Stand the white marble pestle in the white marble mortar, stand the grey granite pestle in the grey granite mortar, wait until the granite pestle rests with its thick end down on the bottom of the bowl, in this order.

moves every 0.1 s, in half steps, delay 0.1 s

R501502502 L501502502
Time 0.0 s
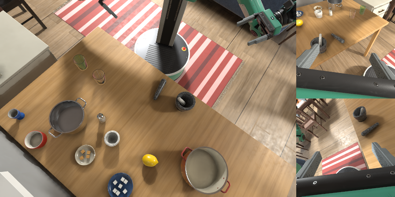C570 R486644407574553458435539435110e416687483 L620649383415548479482511598110e694699444

B504501500
B514505500
B528510500
R500504494 B541514500
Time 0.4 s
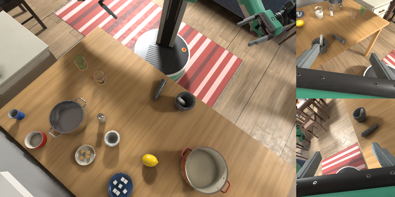C570 R486644404574552458435539434110e417687481 L620649380415548478482512598110e694699441

L502506493 B550517500
B555518500
B555519500
B551518500
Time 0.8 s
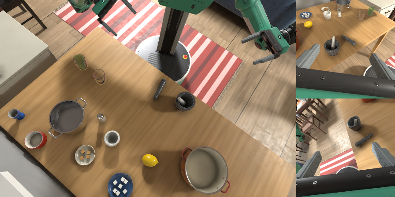C570 R488645379574553459435539435110e418687459 L622650356415548479482511598110e695699420

B546515499
B536511500
B521507502
B507502503
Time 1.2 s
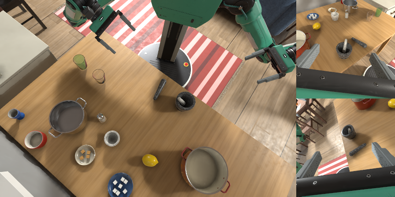C570 R488645360574553458435539435110e419686438 L622650336415548479482511598110e696700400

hold
hold
hold
hold
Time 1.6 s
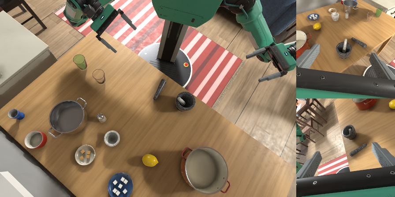C570 R488644362574552458435539434110e419686436 L622649338415548478482512598110e696700399

hold
hold
hold
hold
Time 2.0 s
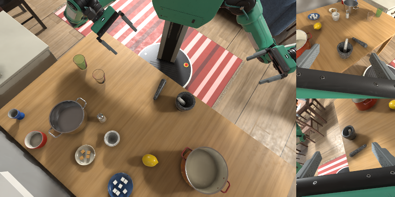C570 R489645360574553458435539435110e419686435 L623649336415548479482511598110e696700399

hold
R517512495504506501460 L505504503
R532524488510514499460
R548534480515522500460
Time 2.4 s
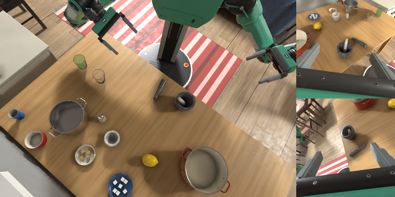C570 R490646359573554457433541438094e419686435 L623649337415548479482511598110e696700399

R557542475517526501465
R563548473521528500500
R564548471521530500500
R565548473521530500500e531516451
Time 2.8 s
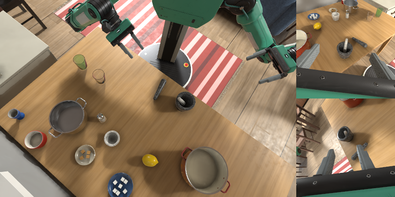C570 R502656354564560452423548458048e421687429 L623649337415548479482511598110e696700399

R563548473521530500500e537520449
R563548473521530500500
R563548473521530502500
R565550474521530502500
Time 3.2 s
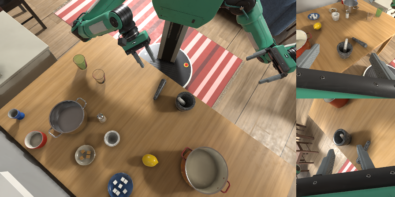C570 R515666347552568449416553484048e430690416 L623649337415548479482511598110e696700399

R564550475521528500500
R562550476521528500500
R562548476521530500500
R564548475521530500500
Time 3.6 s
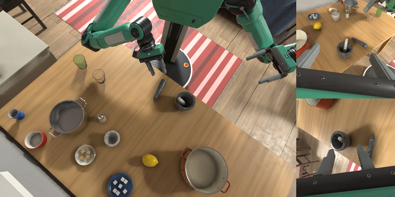C570 R528677341541577450416552512048e443693403 L623649337415548479482511598110e696700399

R564550475521530500500
R564550475521530502500
R564548477521528502500e539488463
R564548477521528500500e522466460
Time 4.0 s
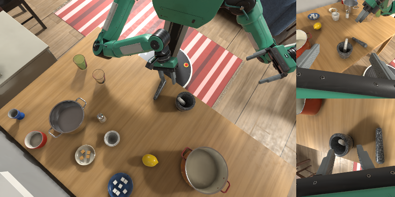C570 R541687336530584455421548538048e458697392 L623649337415548479482511598110e696700399

R560546476519528501500e525472464
R555542480516526499500e529480471
R545534485515520500500e519480478
R533524490510514499500e511486486
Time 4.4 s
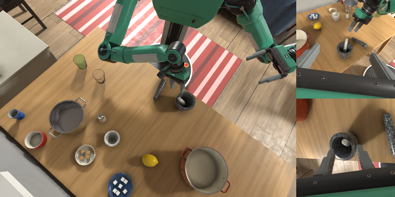C570 R553697331521590462431541559048e467691383 L623649336415548479482511598110e696700399

R522516496506510500500
R514508498
hold
R502502501
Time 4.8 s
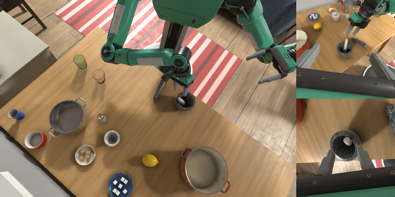C570 R557700329518592465435538565048e472689380 L623649337415548479482511598110e696700399

hold
hold
R502500501502500499500
R504512499
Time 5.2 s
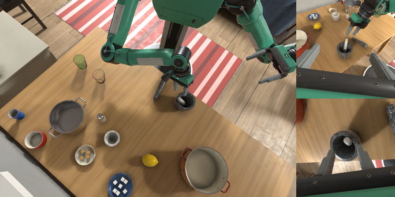C570 R557700329519592465434538565048e472690380 L623649337415548479482511598110e696700399

R508530491502500501500
R509542489501498504500
R509544487
R511542488501500502500
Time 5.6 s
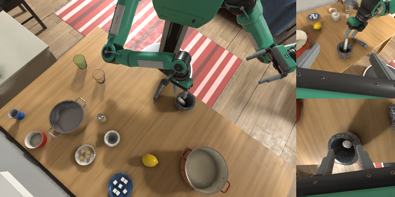C570 R558706327518592466433537565048e472691381 L623649337415548479482511598110e696700399

R509540489
R509534489
R508530491
R507520494
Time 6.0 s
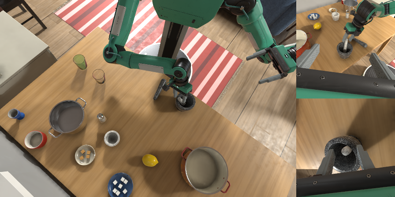C570 R559714324517593466434536565048e474694382 L623649337415548479482511598110e696700399

hold
hold
R503502503500500500460
R503502503500500500460
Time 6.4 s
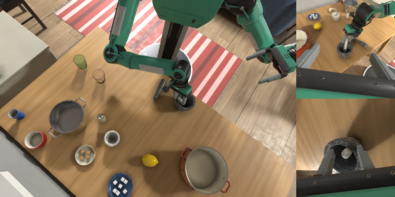C570 R560716324517593466434536565046e474694383 L623649337415548479482511598110e696700399

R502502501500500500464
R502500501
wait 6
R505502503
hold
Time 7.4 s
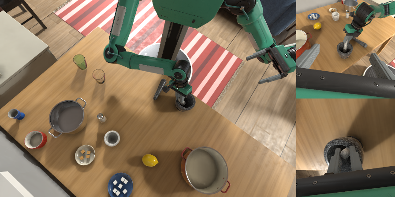C570 R560716324517593466434536565018e474694383 L623649337415548479482511598110e696700399

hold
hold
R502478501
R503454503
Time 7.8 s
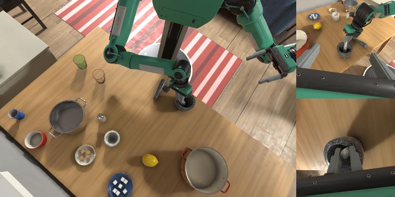C570 R560716324517593466434536565018e474695383 L623649337415548479482511598110e696700399

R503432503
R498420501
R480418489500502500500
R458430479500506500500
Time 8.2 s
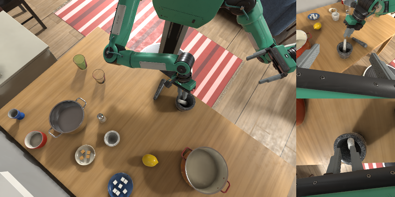C570 R559700324518592466434537565020e475689378 L623649337415548479482511598110e696700399

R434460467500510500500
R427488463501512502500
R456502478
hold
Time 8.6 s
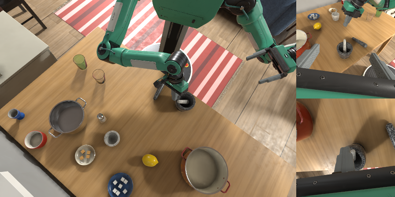C570 R545692317515593465439536570000e468683378 L623649337415548479482511598110e696700399

hold
R516498512504504501540e492482494
R529496521511508501540e497466484
R544498531515514502540e509454474 L503502503
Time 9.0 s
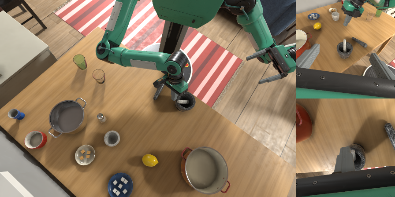C570 R547692318514593467440534572000e468681377 L623649337415548479482511598110e696700399

R554506536518516503540e515452473
R547522532516512504540e509466483
R534536523511508503540e505492494
R519536515506506500525
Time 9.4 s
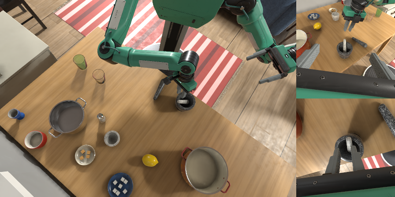C570 R556695324509597477447525581033e472672371 L623649337415548479482511598110e696700399

R513526509504502499500
R507514504
hold
hold
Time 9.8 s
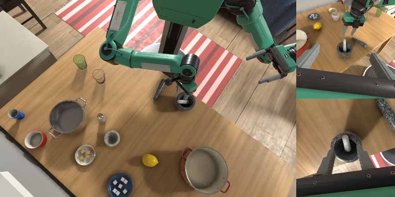C570 R558699325509597479448523582048e474674371 L623649337415548479482511598110e696700398

hold
R502506499504506499500
R503514495508514500500
R502518493512520499500
R503520491514522498500
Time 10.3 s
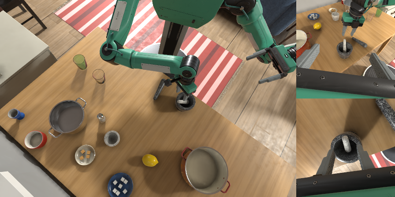C570 R558700325508598481452521586048e475675371 L623649337415548479482511598110e696701398

R502524491512520499500
R504528493508516498500
R505532494504508499500
R505538496
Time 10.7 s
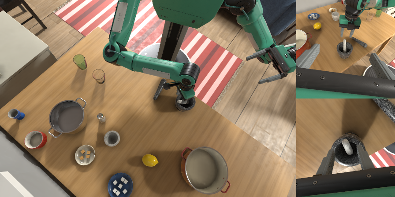C570 R558705323508599488466514593048e478677372 L623649337415548479482511598110e696700398

R506540498500500500500
R506542498
R505536496
R504528499
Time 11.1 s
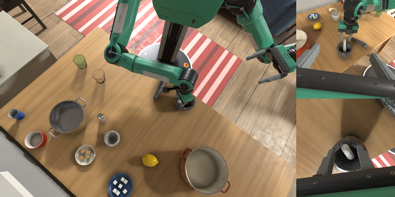C570 R559714322508599489467513593048e478681373 L623649337415548479482511598110e696700398

R504516501
hold
hold
R502500501500500500460
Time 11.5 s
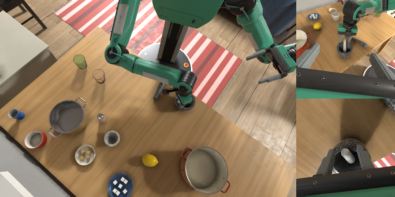C570 R559717321508599489467513593048e478682374 L623649337415548479482511598110e696700398

R502500501500500500460
R502502501500500500464
R502502501
hold
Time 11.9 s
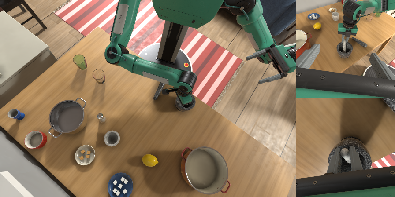C570 R559717321508599489467513593018e478682374 L623649337415548479482511598110e696700398

hold
R502480501
R502456501
R502432501
R498418501e486446481
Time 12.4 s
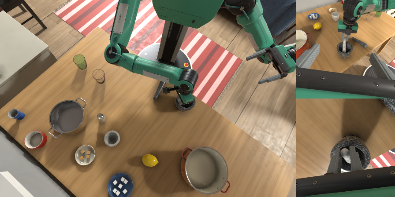C570 R559711321508599489467513593018e479680373 L623649337415548479482511598110e696701398

R481418493499500502500e470430482
R459426481497500503500e457436490
R434458467495498504500
R414486456493498504500
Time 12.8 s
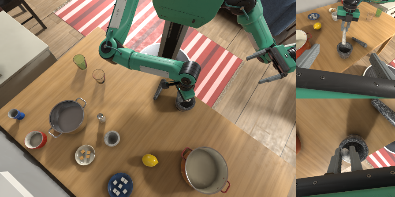C570 R553694318507599487466514593018e475668369 L623649337415548479482511598110e696700399

R405502453491498505500
R403504454492498507500
R405502455492498507500
R407502452492498507500
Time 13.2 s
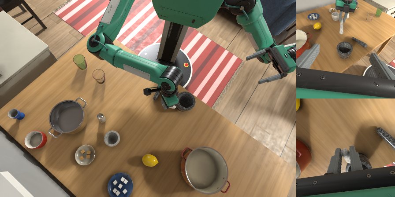C570 R532694308503598482464518592018e462664373 L623649337415548479482511598110e696700399

R407502454492498507500
R405502453489498505500
R403502453489498505500
R405502455492498507500
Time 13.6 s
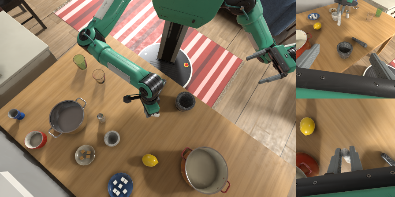C570 R511695297500597475462523590018e452662377 L623649337415548479482511598110e696700399

R405502453492498507500
R407502454491498505500
R407504454491498505500
R407506454492498507500
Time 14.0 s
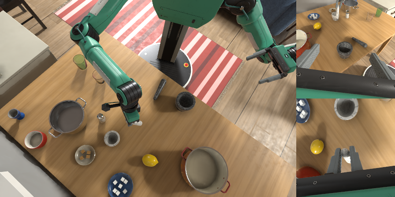C570 R489695287497595470459526587018e445660382 L623649337415548479482511598110e696701399

R407510454492498507500
R412514457493500504500
R422516462495500504500
R437514471495500504500
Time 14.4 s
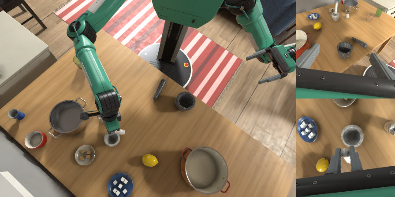C570 R469698277494594465457529586018e442658384 L623649337415548479482511598110e696701399

R456510479
R473508487496500501500
R490504495
hold
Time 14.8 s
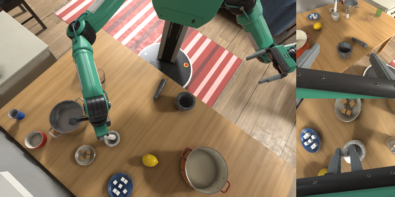C570 R460700272492592463457531585018e441658384 L623649337415548479482511598110e696701399

R503498503
hold
hold
hold
R505498503
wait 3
R505520509499500498500
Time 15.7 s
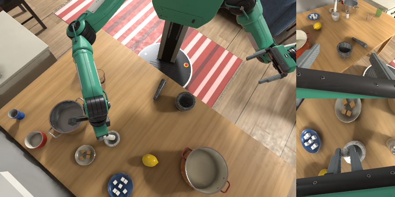C570 R460700272492592463457531585018e441658384 L623649337415548479482511598110e696701399

R504542513501500496500
R501552512
R502548506
R505538503
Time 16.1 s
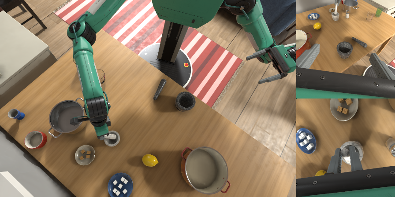C570 R460707274494593463457531585018e440662386 L623649337415548479482511598110e696701399

R505528503
R503522503
R501518504
R503510503
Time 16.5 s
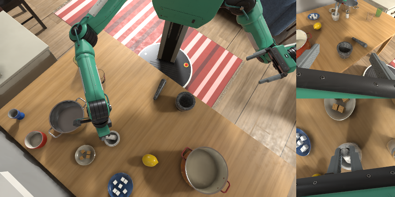C570 R460715274494593463457531585018e441665386 L623649337415548479482511598110e696701399

hold
R505500503500498500500
hold
hold
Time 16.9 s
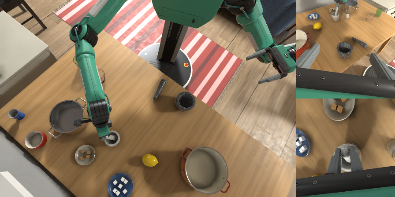C570 R460716274494593462457532585018e441666386 L623649337415548479482511598110e696701399

R503502503500500500530
hold
hold
hold
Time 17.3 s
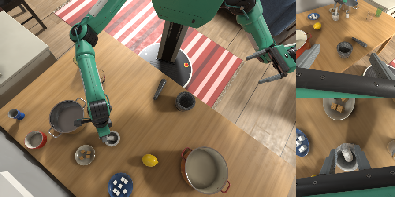C570 R460716274494593462457532584047e441666387 L623649337415548479482511598110e696701399

hold
hold
hold
R505476511
R508452521500500500506
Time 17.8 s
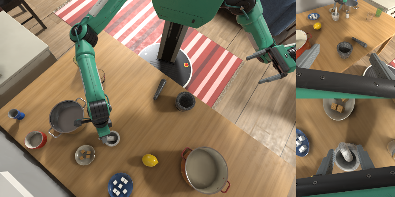C570 R460716274494593463457531585048e441666387 L623649337415548479482511598110e696701399

R519436536501496502500
R536438550503492503500
R558460562506486505500
R575488572506480507500
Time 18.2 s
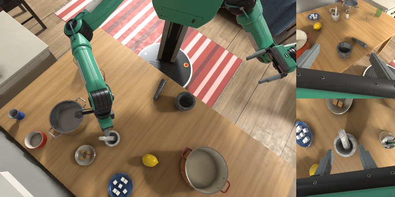C570 R465703283494593463453530583054e436662390 L623649337415548479482511598110e696701399

R585506575508476506500
R585510575508476506500
R585508575508478506500
R587508577508478506500
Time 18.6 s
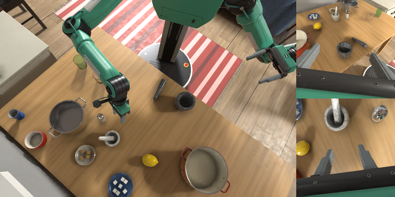C570 R482703298496594466439524575054e433663393 L623649337415548479482511598110e696701399

R587508577508476506500
R587510575508476506500
R587510575508476506500
R587512575508478506500
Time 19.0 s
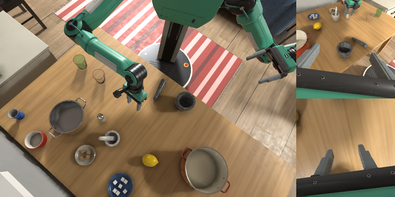C570 R499704313497595470426517565054e435665392 L623649337415548479482511598110e696701399

R584518573506478507500
R582526572506480507500e517514489
R577538571506482507500e521518487
R571546565506484505500
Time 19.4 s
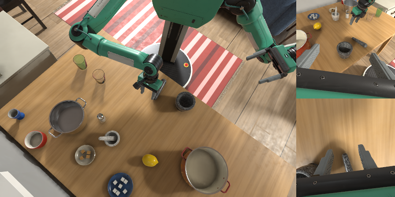C570 R517709329496596474416511553054e440668389 L623649337415548479482511598110e696701399

R562548555505486503500
R550544544505490503500
R536534531502494501500
R525524522502496501500
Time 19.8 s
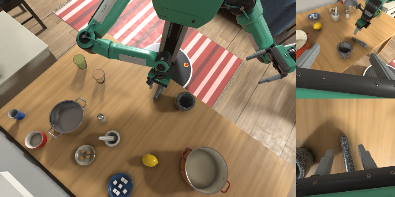C570 R528718339496597476411507546054e446674386 L623649337415548479482511598110e696701398

hold
R506504505500498500500
hold
hold
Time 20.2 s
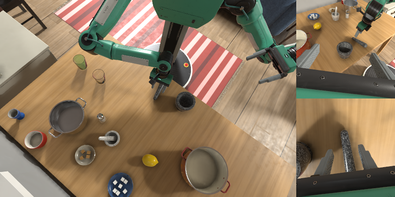C570 R530720341496597477410507544054e448676385 L623649337415548479482511598110e696701398

hold
hold
R500502500
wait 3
R505522494
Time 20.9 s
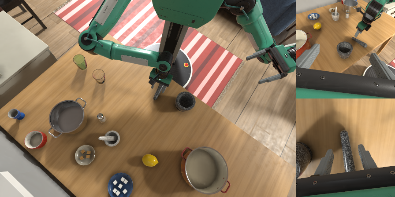C570 R530720341496597477410507544054e448676386 L623649337415548479482511598110e696701399

R505544488
R502552487501502502500
R502548487
R503546489
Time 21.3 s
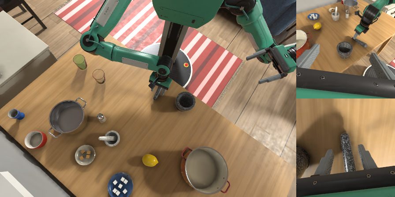C570 R530727339496597477411506544054e449679386 L623649337415548479482511598110e696701399

R502544491
R500536494
R500526494
R503516497
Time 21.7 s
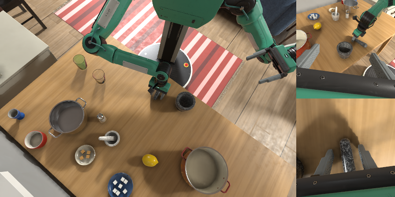C570 R530736336495597477411506545054e450682388 L623649337415548479482511598110e696701399

hold
R502510501499500498463
hold
hold
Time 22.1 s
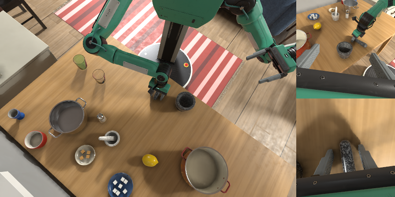C570 R529737336494597478411505545046e450683388 L623649337415548479482511598110e696701399

R508508498
hold
hold
R508508498498500499490
hold
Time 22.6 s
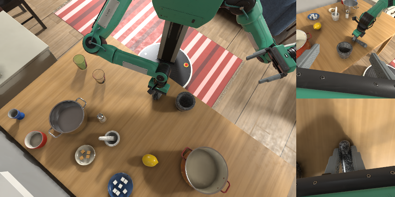C570 R529737336495597477411505545024e450683388 L623649337415548479482511598110e696701399

hold
hold
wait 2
R507484502
R508458506
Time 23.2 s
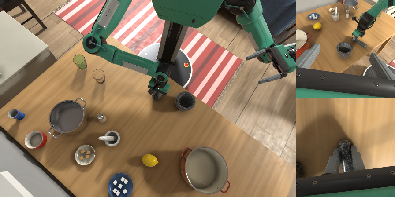C570 R530737336495597477411506544024e450683388 L623649337415548479482511598110e696701399

R511436517e486468494
R515430529
R520436540
R524444541
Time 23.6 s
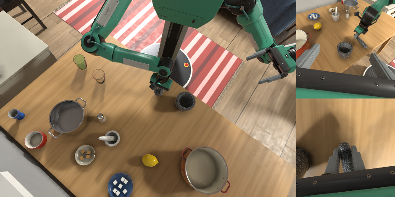C570 R532726339496597476411507544024e450678385 L623649337415548479482511598110e696700399

R528434525500496500500
R530422504500492500500
R534406488499488498500
R539402476497486497500
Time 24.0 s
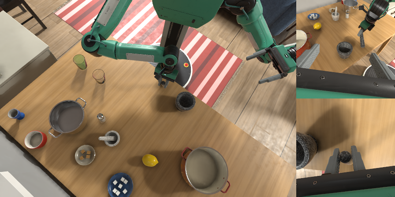C570 R537711344496597475409507542024e453673381 L623649337415548479482511598110e696700399

R548406465495482497500
R560418455495478497500
R575440443493472496500
R583462436492468494500
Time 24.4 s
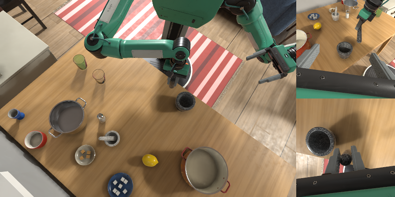C570 R546691336502596473405510529024e461662372 L623649337415548479482511598110e696700399

R578480439493470496500
R568488449493474496500
R550496464494480495500 L503502503
R533498476495488497500
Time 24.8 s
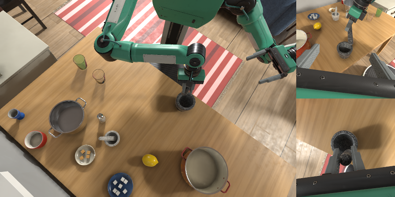C570 R563686323511595470401514507024e473657366 L623650337415548479482511598110e696700399

R517500489498494499500
hold
hold
hold
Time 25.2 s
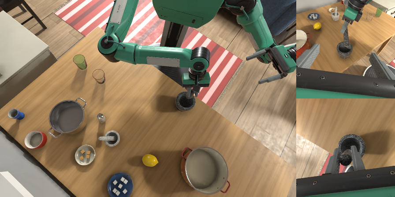C570 R567685320514594469401515501024e476656365 L623649337415548479482511598110e696700399

R497520490
R494540481
R495558485
R501562496
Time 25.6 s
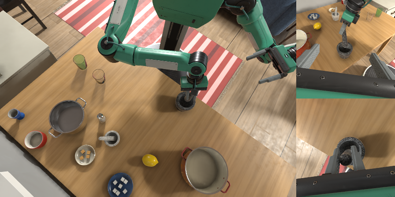C570 R566691317514594469401515501024e476658366 L623650337415548479482511598110e696700399

R502558501
R503552503
R501538504
R501528502
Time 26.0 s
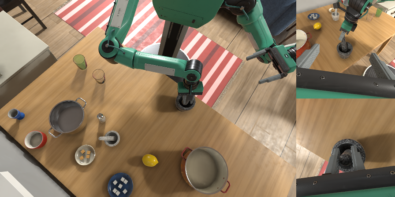C570 R566703317514594469401515501024e475665368 L623649337415548479482511598110e696700399

R500522500501500498500
R499518498505500494500
R496514493514500490500
R490512488518500484500
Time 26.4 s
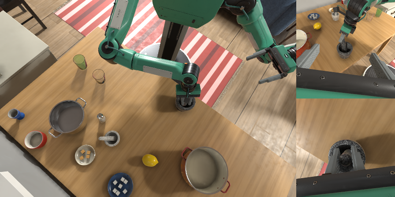C570 R565708316517594472402518501024e474668369 L623650337415548479482511598110e696700399

R487512485520500482500
R490512486518500484500
R493510492514500490500
R496508495508500493500
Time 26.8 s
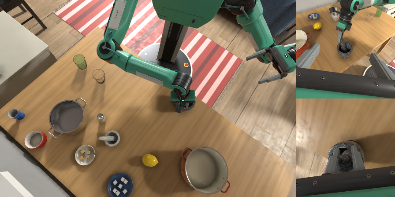C570 R562710313529595485405530505024e472672371 L623649337415548479482511598110e696700399

R499506498505500496500
hold
R500502500
hold
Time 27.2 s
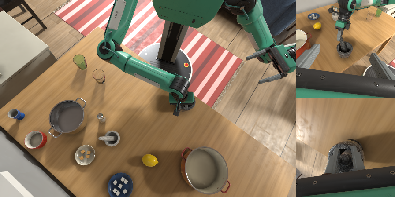C570 R562710313532594489406533506024e471673372 L623650337415548479482511598110e696700399

R500502500499500502530
hold
hold
R503502503
hold
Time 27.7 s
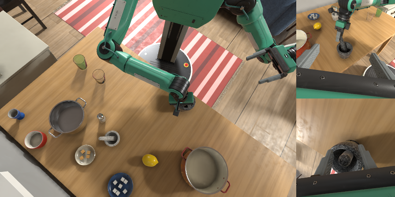C570 R561711312531594489406532506054e471673372 L623650337415548479482511598110e696700399

hold
hold
R497480503
R491456505
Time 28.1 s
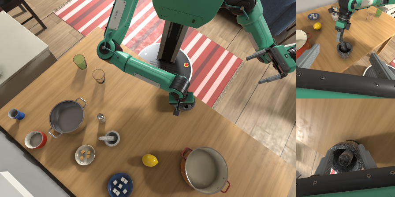C570 R562711313531594489405532506054e471673372 L623649337415548479482511598110e696700399

R486430508
R482414509
R486406508
R492406507
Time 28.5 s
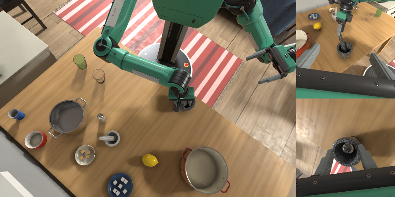C570 R558697314531594488405532506054e468666371 L623649337415548479482511598110e696700399

R497418505
R499430502
R499454502
R499470502
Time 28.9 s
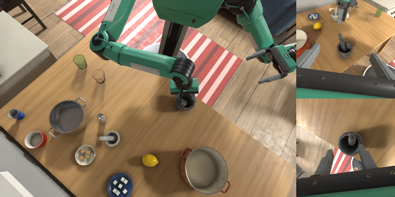C570 R557679314531594488405532506054e468657368 L623650337415548479482511598110e696701399

R501486502
R502496501
hold
hold
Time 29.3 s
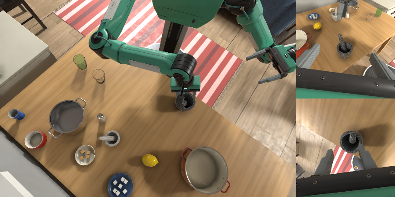C570 R556674314531594488406532506054e468654368 L623650337415548479482511598110e696700399

hold
hold
hold
hold
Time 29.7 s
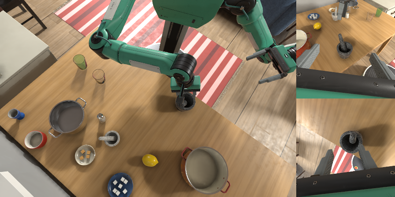C570 R556674314531594489406532506054e468654368 L623649337415548479482511598110e696700399

hold
hold
hold
hold
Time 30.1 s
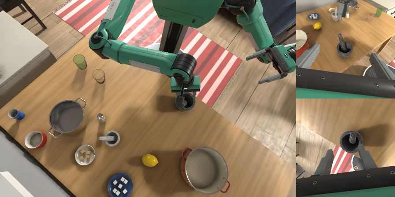C570 R556674314531594489405532506054e468654368 L623650337415548479482511598110e696700399

hold
hold
hold
hold
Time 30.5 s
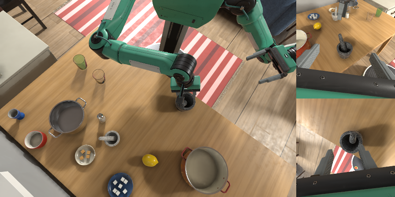C570 R556674314531594489405532506054e468654368 L623650337415548479482511598110e696700399

hold
hold
hold
hold
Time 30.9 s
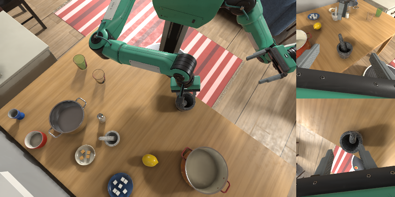C570 R556674314531594489405532506054e468654368 L623650337415548479482511598110e696700399

hold
hold
hold
hold
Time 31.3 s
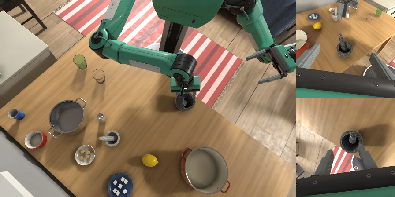C570 R556674314531594489406532506054e468654368 L623650337415548479482511598110e696700399

hold
hold
hold
hold
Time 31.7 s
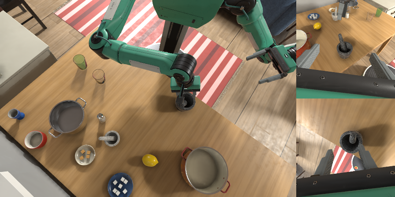C570 R556674314531594489405532506054e468654368 L623650337415548479482511598110e696700399

done
